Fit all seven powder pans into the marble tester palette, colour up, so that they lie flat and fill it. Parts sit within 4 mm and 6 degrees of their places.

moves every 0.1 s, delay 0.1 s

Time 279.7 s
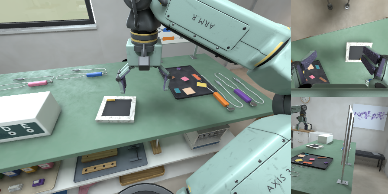C542 R501561327500600500400500502120e571534280

hold
B501498501
B503494503
B506489505
B510483508
B513478511
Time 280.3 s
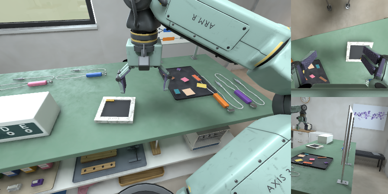C542 R501561327500600500400500502120e571534279

B516473513
B519469515
B521465517
B522464518
B523461519
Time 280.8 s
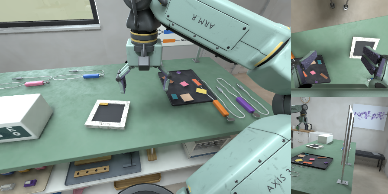C542 R501561327500600500400500502120e570534278

B524460519
B525458520
B525459521
B524460520
B523462519
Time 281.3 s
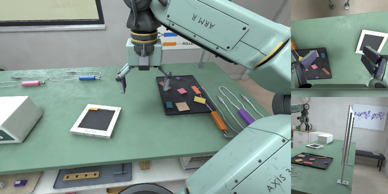C542 R501561327500600500400500502120e570534278

B522463518
B520466516
B517471514
B515475512
B512480510
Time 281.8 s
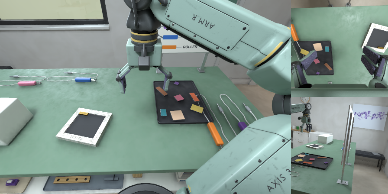C542 R501561327500600500400500502120e570534279

B509485508
B506490505
B503495502
hold
hold
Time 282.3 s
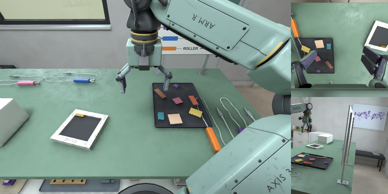C542 R501561327500600500400500502120e571534280

R506501506500505500460
R513502512500511500460
R520505518500514500460
R523509521500516499460
R525512523500518500460
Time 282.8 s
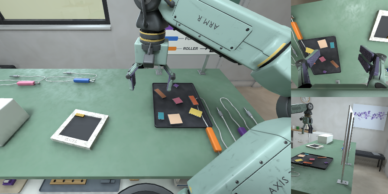C542 R508563333500600500402500518103e572534278

R524514523500517500460
R524516522501517500461e503502495
R523518521501517499500
R522519520501517499500
R522520520501517500500
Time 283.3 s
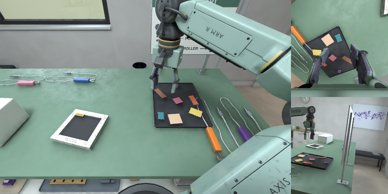C542 R521572345500600499413500549058e574536276

R522521520500517500500
R521522520500517500500
R520523519501518500500
R520524518501518500500
R519525518501517499500
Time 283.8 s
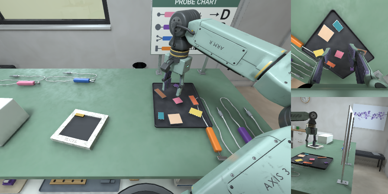C542 R533584355500600499434500575051e576540278

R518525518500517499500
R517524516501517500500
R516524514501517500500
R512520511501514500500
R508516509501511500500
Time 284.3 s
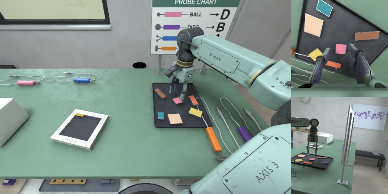C542 R542597364500600499461500592051e577544281

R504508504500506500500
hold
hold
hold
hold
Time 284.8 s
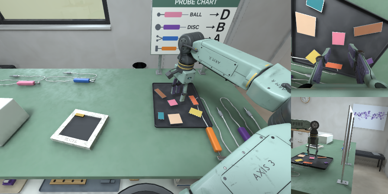C542 R544600365500600500468500595051e577546282

hold
R487496494500502499500e501503501
R475492487500505499500e501502500
R470498485500506500500
R473506486500505500500
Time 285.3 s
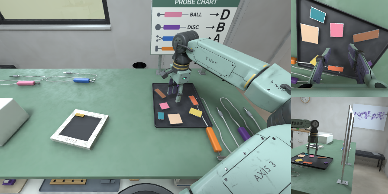C542 R537598362501600500472500596051e577547282

R483506491500503500500
hold
hold
hold
R490500496
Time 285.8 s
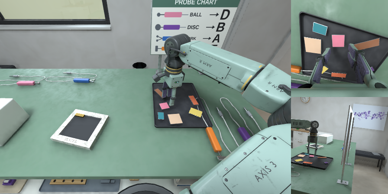C542 R531600359501600500476500597051e577546281

R482500492
R487500493
hold
R500500500500500501500
hold
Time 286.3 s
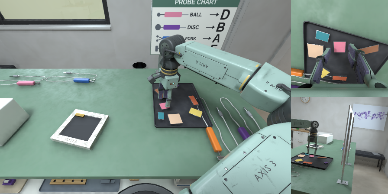C542 R526600356501600500476500597051e576545282

hold
hold
R500508500
R500515500
R500517500
R499513500
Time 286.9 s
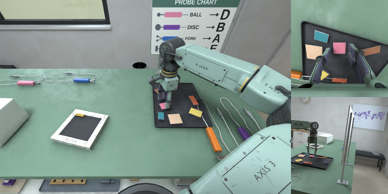C542 R526603356500600500476500597051e577547282

R499508500
R500504500500500500483
R501501500
hold
hold
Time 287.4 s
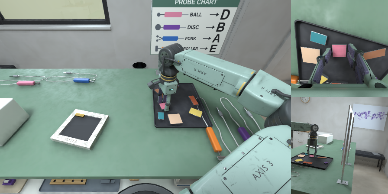C542 R526607356500600500476500597045e578549282

hold
hold
R500500500500500500492
hold
hold
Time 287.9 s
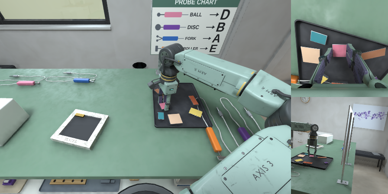C542 R526607356500600500476500597040e578549282

R500493500
R498486499
R488481497500502500500
R476479495500504500500e493495510
R463479492500505499500e490499517
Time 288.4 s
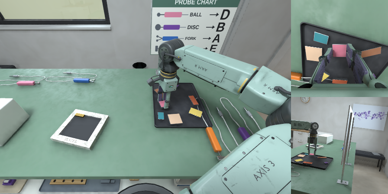C542 R524602356500600500477500597040e576546282

R456481490500506500500
R451484488500507500500
R450487488500507500500e481497525
R448490488500507501500e479500528
R449493488499507501500e476496527
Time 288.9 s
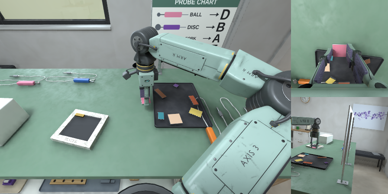C542 R500592351501600501489499599040e568543293

R448495487499507500500e473501530
R447496488500507500500e472502529
R448498489500507501500e468497526
R449499488500507501500e466503528
R449501488500507501500e464504526
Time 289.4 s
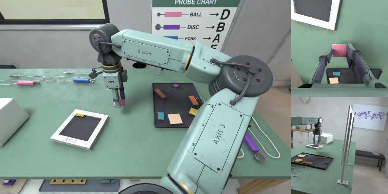C542 R471590344501600500502500600040e553541309

R449503488500507501500e461497521
R448504488501507500500e458501522
R448506488501507500500e457508523
R451510489500507501500e458507519
R455512489500506501500
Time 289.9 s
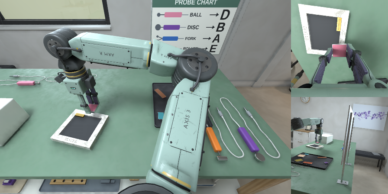C542 R443592338501600500516500599040e531543322

R465512492500505501500
R476513495500504501500
R487513497500503501500
R496511499
R501508500
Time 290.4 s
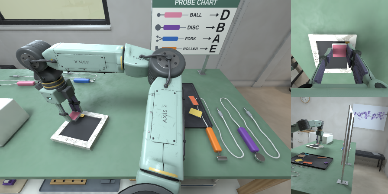C542 R426599334501600500525500597040e516545327

R501505500
hold
R500501500
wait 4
R500500499
R500502499499500500500
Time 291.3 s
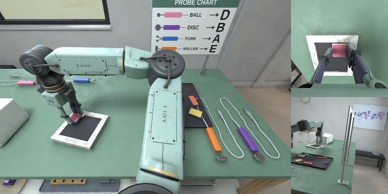C542 R426601334500600500525500597040e516546327

R500503500
R500503500
R500504500
R500504500
R500503500500500500510
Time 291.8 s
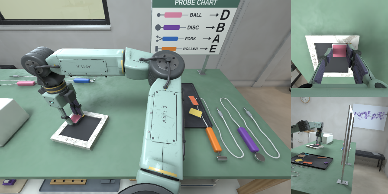C542 R426603334500600499525501597040e516547328

R500502500500500500508
hold
hold
hold
hold
R500494500
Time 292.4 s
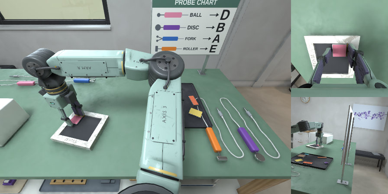C542 R426604334500600499525501597048e516547328

R502488501
R513484506501504500500
R526481513501507500489
R538481519501509500500
R544484522500511500500
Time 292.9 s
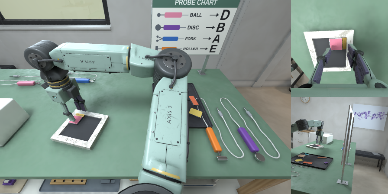C542 R432597337500600500530500595047e522544325

R548487524500512500500
R549490525500511500500
R549493524500511499500
R551495525500512499500
R550497524500512500500
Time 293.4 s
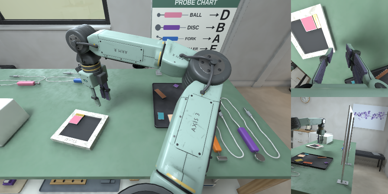C542 R458591349500600500549500587037e542543317

R549498524500511500500
R549500525500511499500
R551502526500512499500
R550504525500512499500
R548505524500511499500
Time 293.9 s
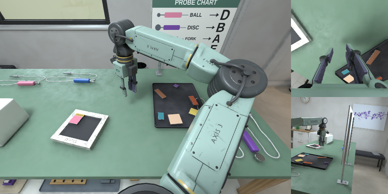C542 R486590363499600500567500574037e556545308

R549507525500511499500
R549510524500511500500
R547513523501512500500
R541515521501511499500
R533517516501510499500
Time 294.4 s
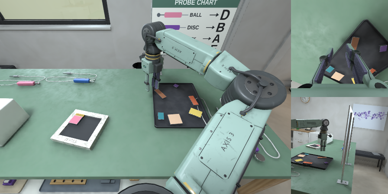C542 R512595375499600500582501558037e564549303

R522516511500507500500
R512510506500504500500
hold
hold
hold
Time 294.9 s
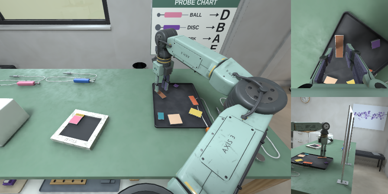C542 R523601381499600499588501548037e566552302

R499507501
R499515501
R499517500
R500513500
R500507500
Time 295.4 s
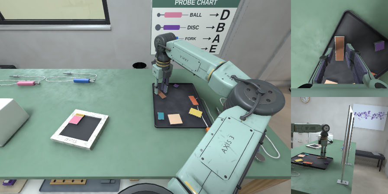C542 R523606381500600500588501548037e566555302

R500504500501500500483
hold
R501500499500500500500
hold
hold
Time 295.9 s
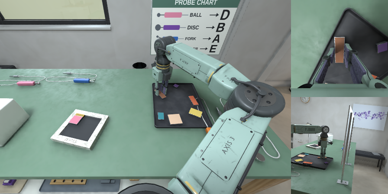C542 R523608381500600500588500548027e567556302

hold
R499493500500500500492
R498486499500499500500
R489480494500496500500
R479477488500493500500
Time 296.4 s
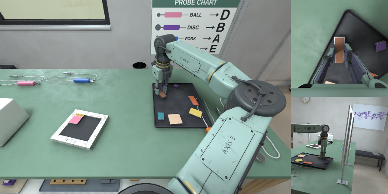C542 R523605380500600500587500549026e567554302

R467477481500489499500
R460479476500488500500e492491504
R456483474499487500500
R454487473499487500500
R453490473499487500500
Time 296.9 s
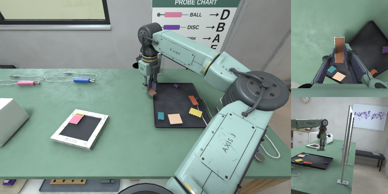C542 R505593370500600501576499565026e563548303

R453493473499487501500
R454496473499487501500
R452497473500487501500
R453499473500487500500
R453501473500487500500
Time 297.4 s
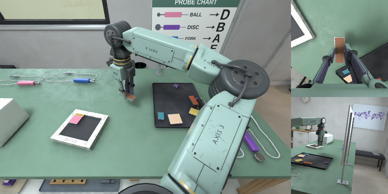C542 R479590355500600500558499582026e555544309

R453504473499487501500
R454506473499487501500
R456509474500487500500
R459512476500488500500
R468513481500489501500
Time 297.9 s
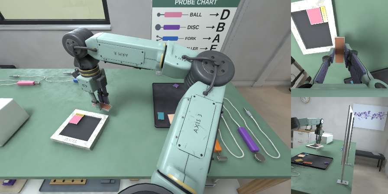C542 R453592341501600500536499593026e540543318

R478514487500492501500
R489513494500496501500
R496511498
R500508500
R501505500
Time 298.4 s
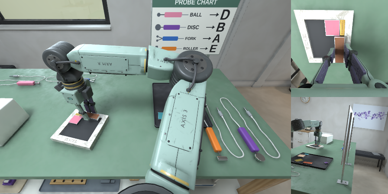C542 R443600335500600500524500597026e532545322

hold
R500501501
hold
R500500500
hold
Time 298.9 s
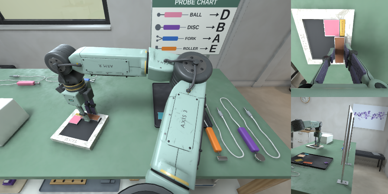C542 R443601335500600500524500597026e532546323

R500500500499499500500
R500502501
R500503501
R500504500
R500504500
R500504500
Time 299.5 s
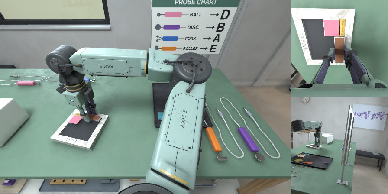C542 R443602335500600499523501597026e532547323

R500504500
R500504500500500500510
R500502500500500500507
hold
hold
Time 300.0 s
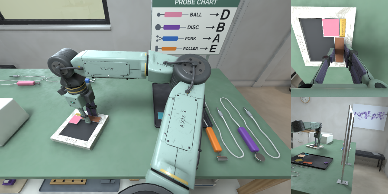C542 R443604335500600499523501597031e532548323

hold
hold
R500494500
R502488500500501500500
R512484500500505500500
R524482501501510500528
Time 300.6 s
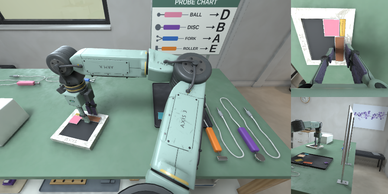C542 R443602335500600499524501597033e532546323

R535482501501514500500
R542484501500517500500
R546487501499518500500
R548490501499518499500
R548492501499518499500
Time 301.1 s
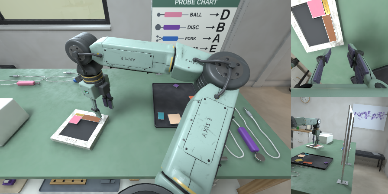C542 R462593336499600500549500587053e549542312

R548495501500517499500
R549497501500517500500e533505469
R547498500500517500500
R548500501499518499500
R548502501499518499500
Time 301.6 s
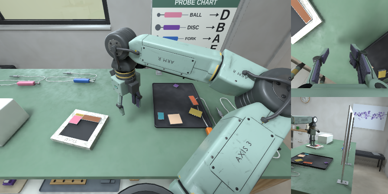C542 R489590336499600501575500566061e568543294

R548503501500518500500
R548505501500517499500
R548507501500518499500
R547510501500518499500
R545513501500518500500
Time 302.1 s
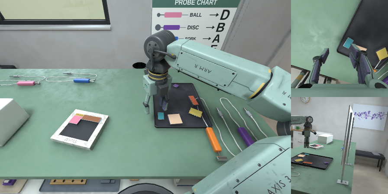C542 R515592336500600500593500538061e580546275

R540515501500517500500
R530516501500514499500
R521515501500511499500
R511509500
hold
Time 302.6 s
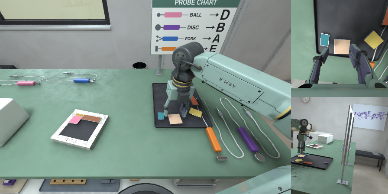C542 R534600336500600500600500509061e585551262

hold
hold
R500508501
R500515501
R500516501
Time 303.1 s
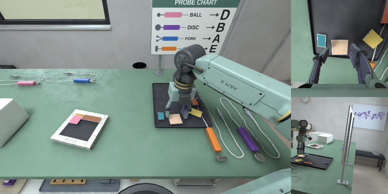C542 R535602336500600500600500508061e586552262

R500513501
R500508500
R500504500500500500486
R500501499
hold
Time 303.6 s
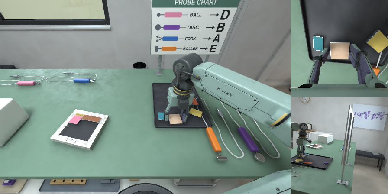C542 R535608336500600500600500509061e586554262

hold
hold
hold
R500500500500500500492
hold
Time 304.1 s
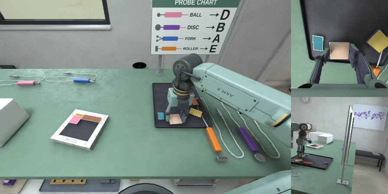C542 R535608336500600500600500508054e587554262

hold
R500493500
R498486500
R488481498500502500500
R476479496500503500500
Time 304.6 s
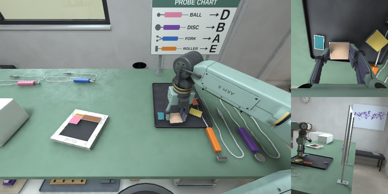C542 R535605336500600500600500508054e586553262

R463480495500503500500
R455481494500504500500
R452484493500504500500e485485526
R450487493500504501500e486498534
R450491493499504501500e483498536
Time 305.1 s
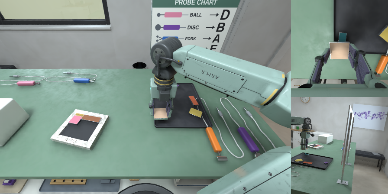C542 R515595333501600501600499502054e580543272

R449493493499504501500e479497538
R449494493500504500500e477498539
R448495492500504500500e473495538
R448496492500504501500e470500540
R448497493500504501500e467501539
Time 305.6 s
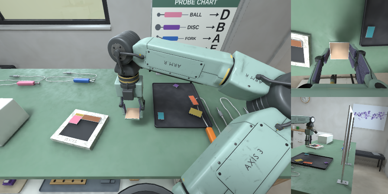C542 R487591330501600500600499494054e568541292

R450500494500504501500e463505539
R448501493500504500500e460500535
R448502493501504501500e457503533
R449502493501504501500e455506531
R449505493500504501500e454501525
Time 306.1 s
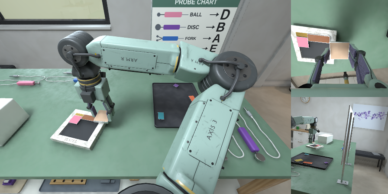C542 R459590326501600500599499486054e547542313

R449507493500504501500e451505524
R453509493501504501500e454512522
R456511494500505501500e457508516
R465512495500504501500e467503509
R475512496
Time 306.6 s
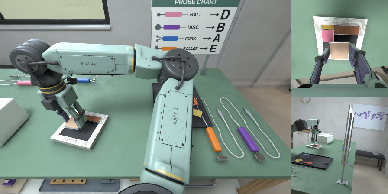C542 R432595323501600500598499478054e521545326

R487512499501501501500
R496511500
R500508500
R501505501
hold
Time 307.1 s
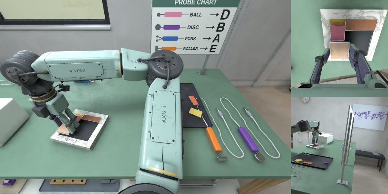C542 R425601322500600500597500476054e515546328

hold
hold
R500501499
R500502499499500500500
R500503499
R500504500
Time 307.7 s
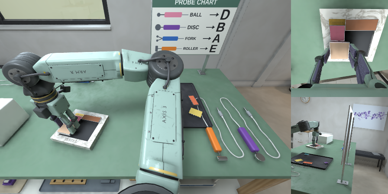C542 R425602322500600500597500476054e515547328

R500504500
R500504500
R500504500
R500504500
R500503500500500500510
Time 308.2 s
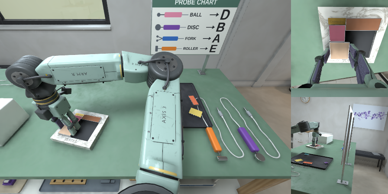C542 R425604322500600499597500476054e515548328

R500501500500500500508
hold
hold
hold
hold
R500494500
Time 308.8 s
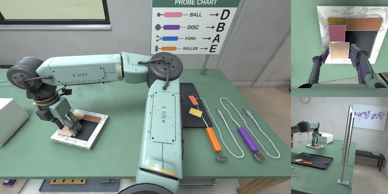C542 R425605322500600499597500476062e515548328

R502488501
R515485505500499500500
R529485509501498500474
R541484513500497500500
R549485516500496499500e545505488
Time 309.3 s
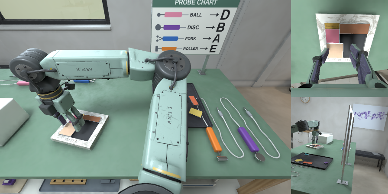C542 R431599324499600500597501477062e522546326

R553488518500496499500
R553491518500496499500
R552493517499496499500
R554494517499496499500
R554495517500496500500e540499471
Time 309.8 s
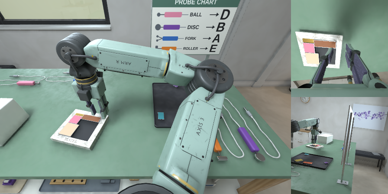C542 R459592332500600500599500484036e546550317

R553497517500496500500e537498469
R554497518500496499500e534503471
R554498518500496499500e530497468
R553499518500496499500e527497468
R554499518500497499500e523503472
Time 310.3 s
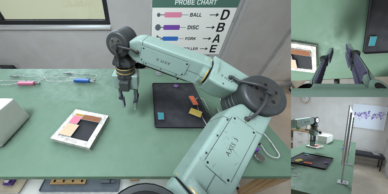C542 R489591341499600500600501492036e566551300

R553501518500497500500e519497471
R554502518500496499500e517496472
R553501517501496499500
R552503517500496500500e512502480
R554505518500496500500e509496480
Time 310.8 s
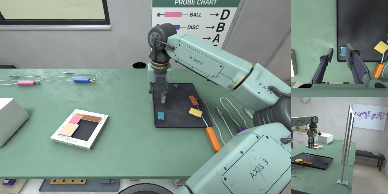C542 R518591351500600500600500499036e577551286

R553505517501496499500
R551507517501496499500
R551509517500497499500
R550511517500497499500
R545513515501496499500
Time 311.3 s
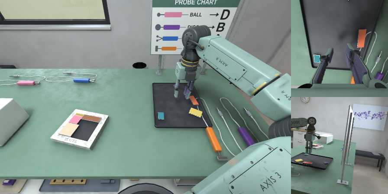C542 R548594360499600500600501507036e581554279

R535514512501497499500
R526513509500498499500
R513508506
hold
hold
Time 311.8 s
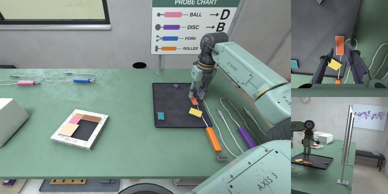C542 R565601365500600499599500511036e582558279

hold
R500507501
R501515501
R501516501
R500513500
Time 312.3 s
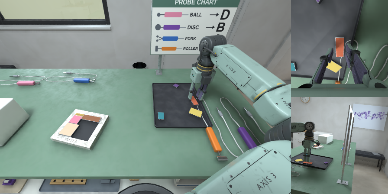C542 R565604366500600500599500511036e583559279

R499508500
R500504500500499500484
R500501501
hold
hold
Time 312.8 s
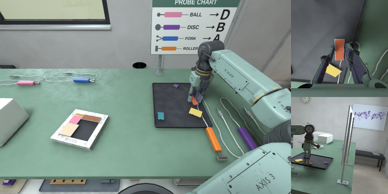C542 R565608366500600500599500512030e583561279

hold
R500493500
R498486499501500500492
R488482495501497500500
R476481490500493500500
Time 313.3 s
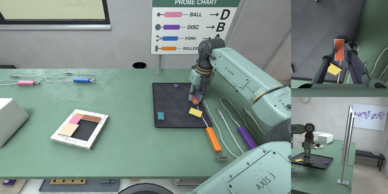C542 R565605366500600500599500512026e583560279

R464482485499489500500
R457483482499487501500e496479495
R454485480500487501500e495477495
R453487479500487501500
R453491480499487501500
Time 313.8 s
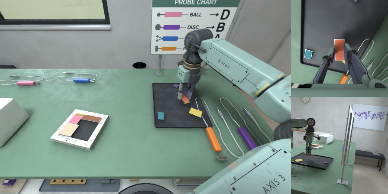C542 R545595358501600501595499531026e581551277

R453492481499488500500
R452493480499487500500
R452494479499487501500
R452496479500487501500
R452497480500487501500
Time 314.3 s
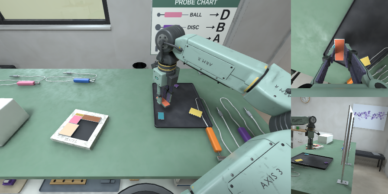C542 R519591347501600500585499553026e578547281

R452497480499487501500e487502524
R451498479499487501500e484502527
R451500479499487500500e481496526
R453500480500488500500e478493525
R452500480500488501500
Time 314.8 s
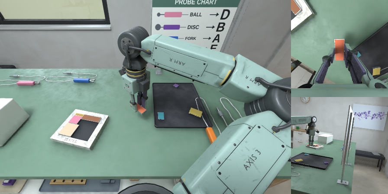C542 R492590336501600500569499573026e570545293

R451502479500487501500
R452503480500487501500
R451504480500487501500e466497529
R452505480500487500500e462502531
R453507480499487500500e460502529
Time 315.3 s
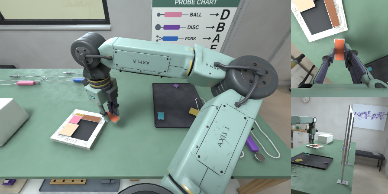C542 R466591325500600501550499587026e554541308

R454508480499487501500e459509529
R458510482500488501500e460516528
R467511486500490501500e467514521
R476511490500492501500
R487511495500495501500
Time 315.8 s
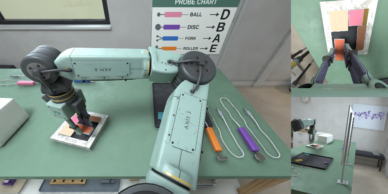C542 R443596315501600500529500596026e532546323

R497510499
R500508500
R501505500
R500503500
R500501500
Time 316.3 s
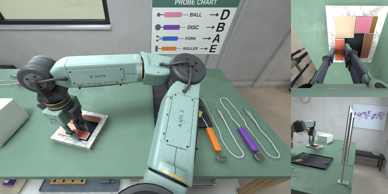C542 R439601314500600500524500597026e529548325

hold
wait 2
R501501501500500501500
R501503501499500501500
R500504501
R500504500
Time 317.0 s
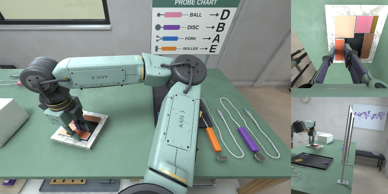C542 R440602314499600499524501597026e530549325

R500504500
R500504500
R500504500
R500503500500500500510
R500501500500500500507
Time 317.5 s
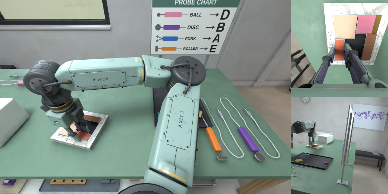C542 R440604314499600499524501597026e530550325

hold
hold
hold
hold
hold
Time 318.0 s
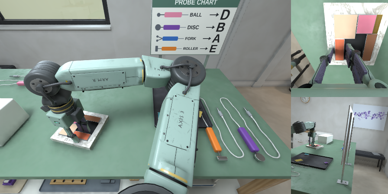C542 R440604314499600499524501597036e530550325

hold
hold
R500494500
R502488500
R514485503501501499500
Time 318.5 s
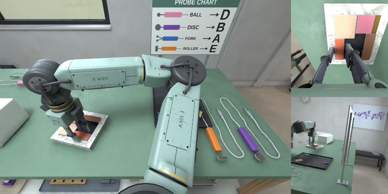C542 R440602314499600499524501597033e530550325

R527484508501502499517
R539484511500503499500
R546485512500503500500
R549488513500503500500
R551490514500504499500
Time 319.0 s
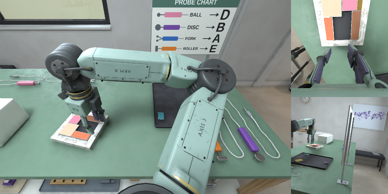C542 R458594319499600500529500596051e545548318

R551492514500504499500e542503468
R552494514500504499500e540498462
R552496513500504499500e536500462
R551497513499503499500e532495459
R552498514499503499500e529498460
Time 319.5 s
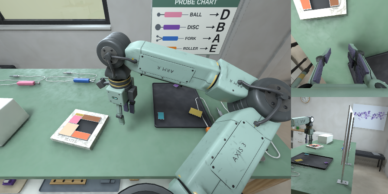C542 R486590326499600500535500594050e568551299

R550498514500504499500e524503465
R551500515500504500500e521498462
R552501514500503499500e518499464
R551502513501503499500e514504470
R549503514500504499500e510496470
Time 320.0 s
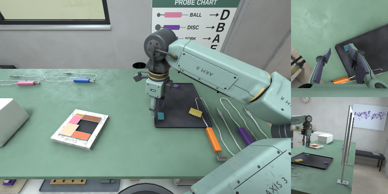C542 R515590334500600500541500591050e580551278

R552504515500504499500e508495472
R552505514501504499500e508503478
R550508513501503500500
R549510514500503500500
R547512513500504499500e502497487
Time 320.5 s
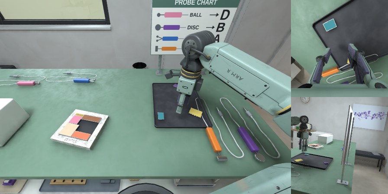C542 R543593341499600500547500588050e586553265

R543514512500504499500e500492488
R533514509501503499500
R524514507501502499500
R513509504
hold
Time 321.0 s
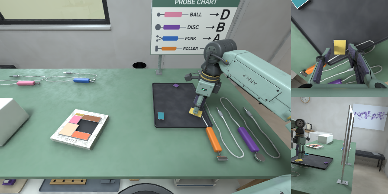C542 R562601345500600500552500585050e587554260

hold
hold
hold
R499507500
R498515500
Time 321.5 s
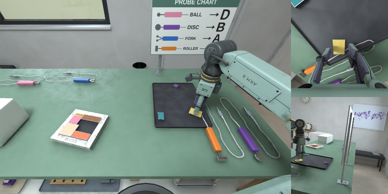C542 R562601346500600500552500585050e587554260

R499516499
R500513499
R500508500
R500504500500500500483
hold
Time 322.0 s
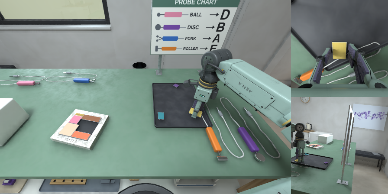C542 R561608345500600500552500585050e588557260

hold
hold
hold
hold
R500500500500500500492
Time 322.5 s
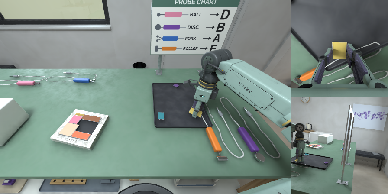C542 R561608345500600500552500585040e588557260

hold
hold
R500493500
R498486499500501500500
R487481497500505500500
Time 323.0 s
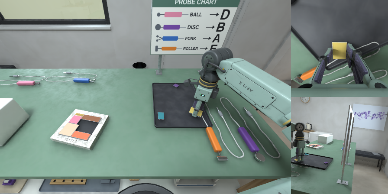C542 R561606345500600500552500585040e588557259

R474480495500509500500
R461479493500513500500
R453481490499516500500
R449485490499516501500
R447487490500516501500
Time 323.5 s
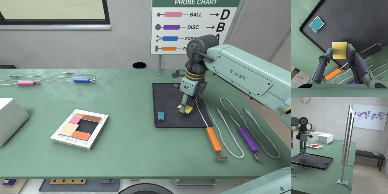C542 R543595342501600500570499572040e585548262

R447490490500516501500e490488517
R447492489500516501500e491495523
R447494489500516501500e490499528
R447495490500516501500e488500531
R445497490500517501500e485504537
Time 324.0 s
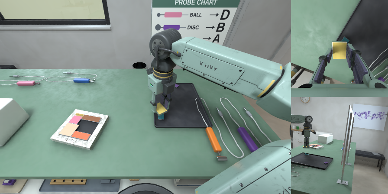C542 R514591336500600500588499548040e579542273

R446498490500516500500e481499537
R447499490500516500500e477499538
R445500489500517501500e474502540
R445502489500516501500e471504541
R448503490500516501500e467505540
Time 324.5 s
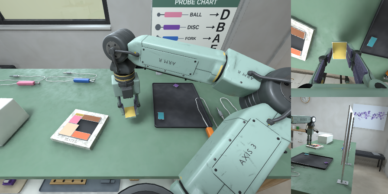C542 R484590331501600500598499518040e567541294

R447505490500517501500e463501537
R447507490500516501500e460503535
R449509490500516501500e460503531
R454511491500516501500e460509529
R463512493500514501500e467508522
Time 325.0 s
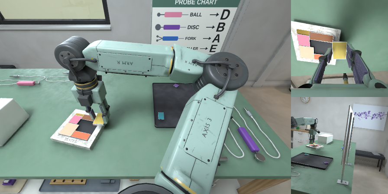C542 R455594326501600500599499488040e547542314

R474512495501510501500e477504513
R486511497501506501500e488501506
R496510499
R500508501
R501506501
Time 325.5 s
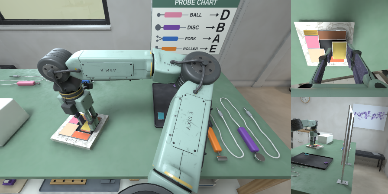C542 R446600324500600500597500475040e536545321

hold
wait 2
R500500500
R499501500499500500500
R499503500
R499504500
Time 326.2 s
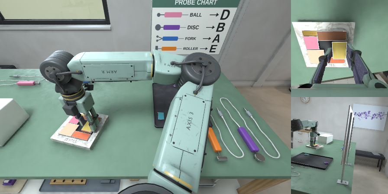C542 R446601324500600500597500476040e536546321

R500504500
R500504500
R500504500
R500503500
R500503500500500500510
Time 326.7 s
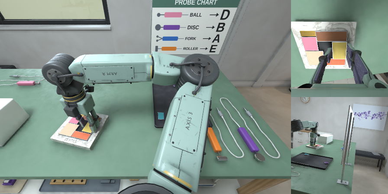C542 R446604324500600499597500476040e536547321

R500501500500500500508
hold
R500500500
hold
hold
hold
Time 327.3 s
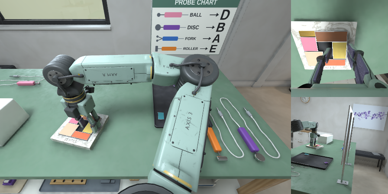C542 R446604324500600499597500476048e536547322

R500494500
R502488501
R511484508500502500500
R522484516501503500485
R533484524501504500500
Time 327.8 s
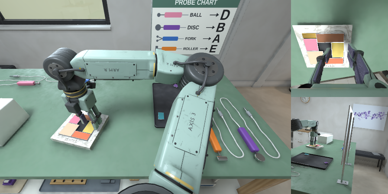C542 R449599326500600500597500474048e538546320

R539485528500505499500
R541488530499506499500e528506485
R542490531500506500500e526508485
R543492531500505500500
R542494531500505499500
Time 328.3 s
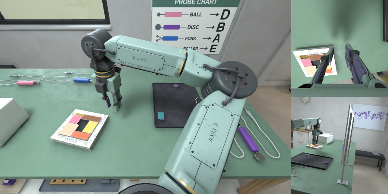C542 R471592342499600500593501464033e553547311

R541496531500505499500
R542497531501505499500
R543498531501506499500
R543499531500506500500
R543500532500505500500
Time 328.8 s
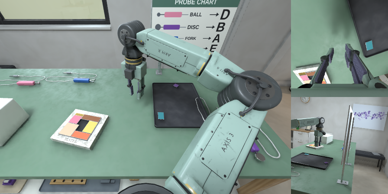C542 R494590359500600500589500455033e562550304

R542501531501505499500
R543502531501506499500
R543503532501506499500
R542504532501505499500e501507502
R542506532501505499500
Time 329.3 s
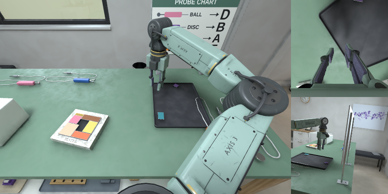C542 R518591375500600500584500446033e566552302

R541508531501505500500
R541509531501505500500
R538512529501505499500
R535514527501506499500
R527515522501505499500
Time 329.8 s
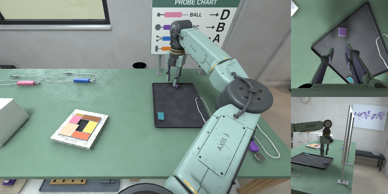C542 R541596391499600499579500438033e564556306

R520514516501503499500
R509508509
R503503503501501499500
hold
hold
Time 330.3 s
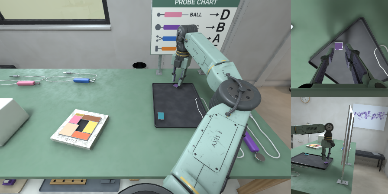C542 R548601397500600500576500435033e561559309

R499500501500500500500
hold
R499504500
R498511500
R497515500
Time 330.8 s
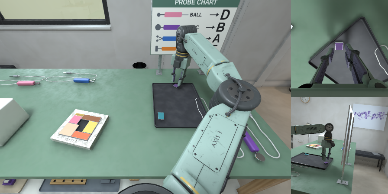C542 R548602397500600500576500435033e561559309

R498514500
R500510499
R500505499
R500502500500500500487
R500501501
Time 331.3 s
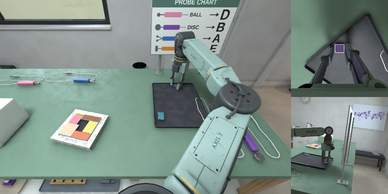C542 R547607397500600500576500435033e562562309

hold
hold
hold
hold
R500500500500500500492
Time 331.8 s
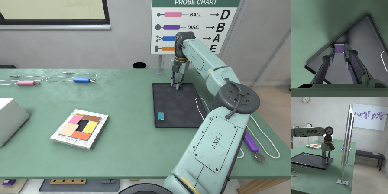C542 R547608397500600500576500435026e562562309

hold
hold
R500493500
R499486499500499500500
R491482494500494500500
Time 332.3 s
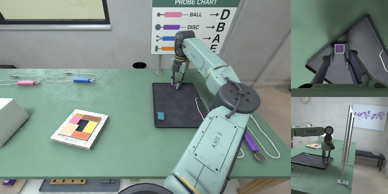C542 R547606397500600500576500435026e562561309

R482483488500489500500
R474483482500485500500
R469484478499482500500
R466486476499481500500
R465489476499482501500e503486491
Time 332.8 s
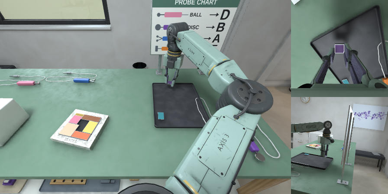C542 R535597388501600501590500456026e564557306

R465490475499482501500e502485492
R465491474499481501500
R463493475499481501500
R463495475499481500500
R464495475499481500500
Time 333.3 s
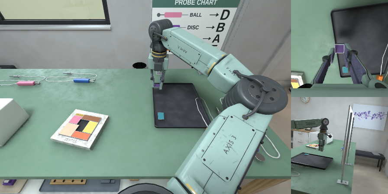C542 R515592375500600500599500490026e565551302

R464496475499481501500
R464496476499482501500
R464497475500482500500
R465498475500482500500
R463499474499481501500
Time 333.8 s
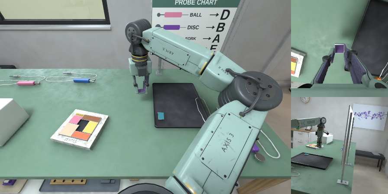C542 R495590361501600501597499525026e563550304

R464499476499482501500
R464500476500482500500
R465500475500482500500
R464501474499481500500
R464502475499481501500
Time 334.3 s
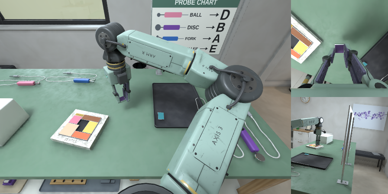C542 R475590348501600501582499557026e556549310

R463503475499481501500
R464503475500482500500
R464504475500482500500e474503517
R465505475500482501500
R465507476499481501500
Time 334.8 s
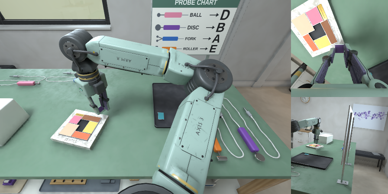C542 R455592334500600500558500582026e544549319

R466508476500481500500
R469510479500482500500
R475510482500485501500
R482510488499489501500
R491510494500493500500
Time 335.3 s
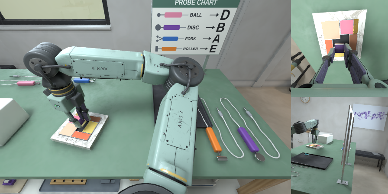C542 R439596323500600500529500596026e529551326

R497510498
R500508499
R501505500
R500503501
hold
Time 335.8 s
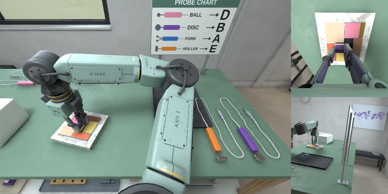C542 R438601322500600500525500597026e527553327

R500500500
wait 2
R500501500499500500500
R501503500
R501504500
R500504500
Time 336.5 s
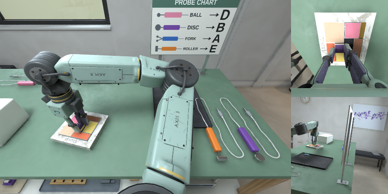C542 R438601322500600499525501597026e527554327

R500504500
R500504500500500500510
R500502500500500500507
hold
hold
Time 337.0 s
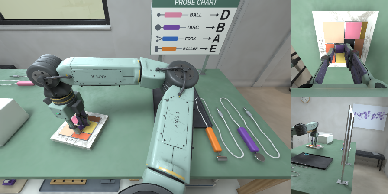C542 R438603322500600499525500597034e527554328

hold
hold
R500494500
R502488500
R512483503500499500500
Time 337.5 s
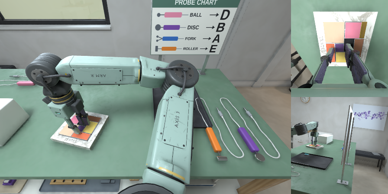C542 R438601322500600499525501597033e527554327

R523481506501498500517
R535481509
R543483511500498500500e542495480
R546487511499497500500e543493475
R547490511500497499500e540499476
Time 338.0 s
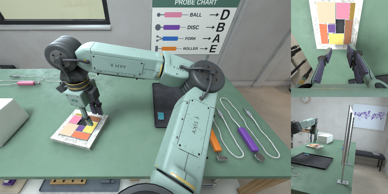C542 R455592326499600500521500598049e541551321

R549493512500497499500e540498472
R549496512500497500500e540496467
R549498512499497500500e537501468
R549500512499497499500e534497465
R549503512500497499500e530499466
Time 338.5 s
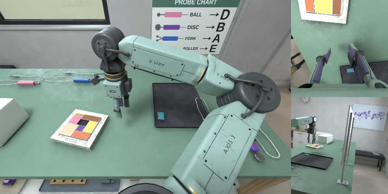C542 R482589332499600500516500599050e563550305

R548505511e527501466
R549508512500498499500e524500465
R547510512500497499500e521506470
R544513511500497499500e519512475
R540517510500497500500e514502474
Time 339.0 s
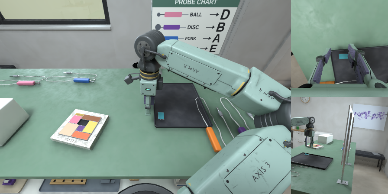C542 R508593338500600500510500599050e577551286

R529518507e510500479
R520516504500499499500e507505488
R510510502
hold
hold
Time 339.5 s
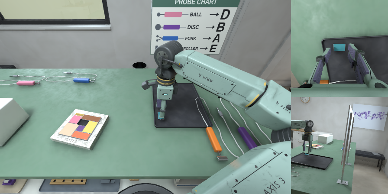C542 R520601341500600499508501600050e582554277

hold
R499507500
R499514500
R500515500501499500500
R500512500
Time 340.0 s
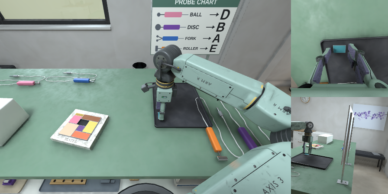C542 R520604341500600500508500600050e582556277

R500508500500500500500
R500504500500500500483
hold
R501500500
hold
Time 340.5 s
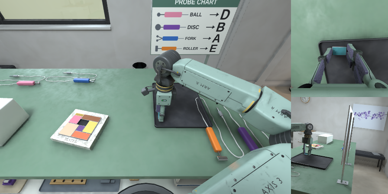C542 R520607341500600500507500600041e583557277

hold
hold
R500493500500500500492
R499486499
R491482498500495500500
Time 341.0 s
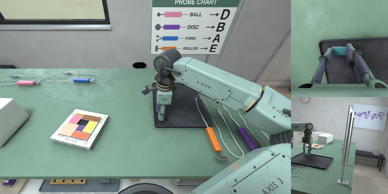C542 R520605341500600500507500600040e583557277

R483481497500489500500
R474481497499486500500
R468482496499484500500
R463484495500482500500
R462487494500482500500
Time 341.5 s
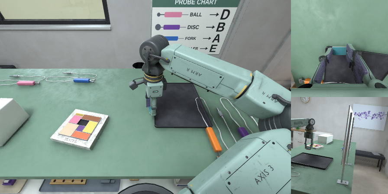C542 R507595339500600500483500599040e578552284

R462490494500483500500
R461492494500482501500
R460494494500482501500
R461495495500483500500
R461497495500483500500
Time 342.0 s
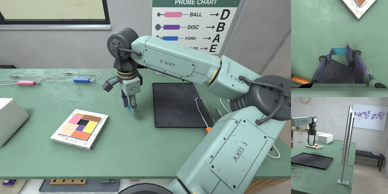C542 R486590336500600500451500587040e567548298

R461498494500482501500
R461499494500482501500
R460500494500482500500
R460502494500483500500
R460503494500483501500
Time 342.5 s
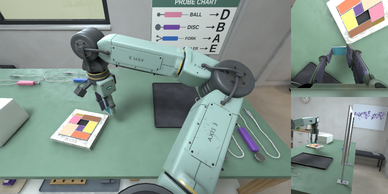C542 R464590333501600500425501566040e552547312

R460505494500482501500
R461507495500482501500
R463510494500482500500
R467511495500483500500
R473512496500485501500
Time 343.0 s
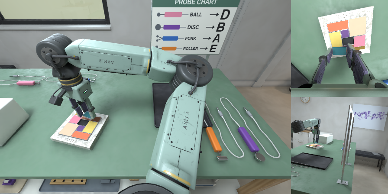C542 R443593330501600500407501537040e533548323

R482512498500489501500
R492511499
R497511499500498500500
R500508500
R501505500
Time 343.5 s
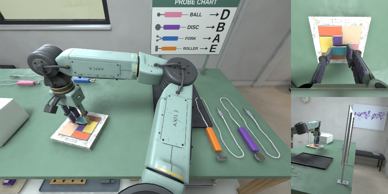C542 R436600329500600500403500524040e525552327

hold
R500501500
hold
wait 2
R500501501500500501500
R500502501
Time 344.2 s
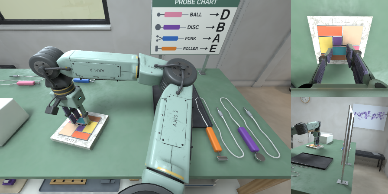C542 R436601329500600500403500524040e526553327

R500503500
R500503500
R500504500
R500504500500500500510
R500502500500500500508
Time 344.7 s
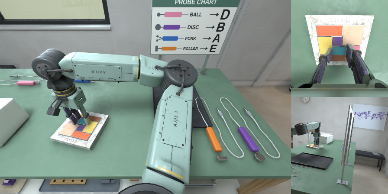C542 R436603329499600500403500524040e526554328

hold
R500500500
hold
hold
R500494500
R500486500500500500540
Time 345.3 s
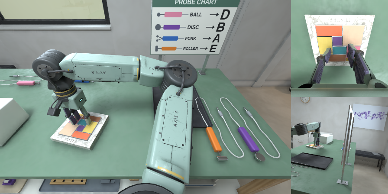C542 R436603329500600500403500524048e526554328

R501474498500500500540
R502465496500500500540
R505462493500500500540
R508464491500500500536
R508472491
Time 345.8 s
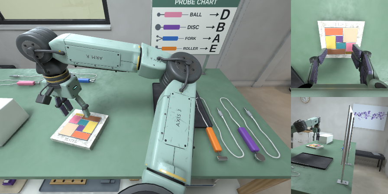C542 R438586327499600500403499524076e526547325

R506481492
R504491495
hold
R500500500
hold
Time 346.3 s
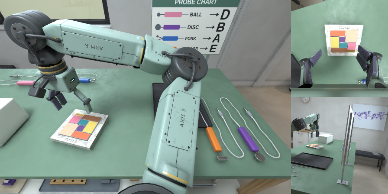C542 R440579324499600500403499524099e528543323

hold
hold
hold
hold
hold
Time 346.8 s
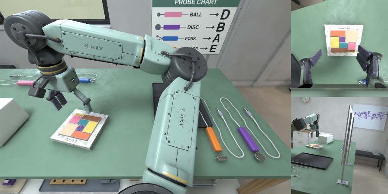C542 R440579324499600500403499524099e527543323

hold
hold
hold
hold
hold
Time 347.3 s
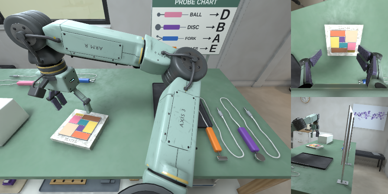C542 R440579324499600500403499524099e527543323

done
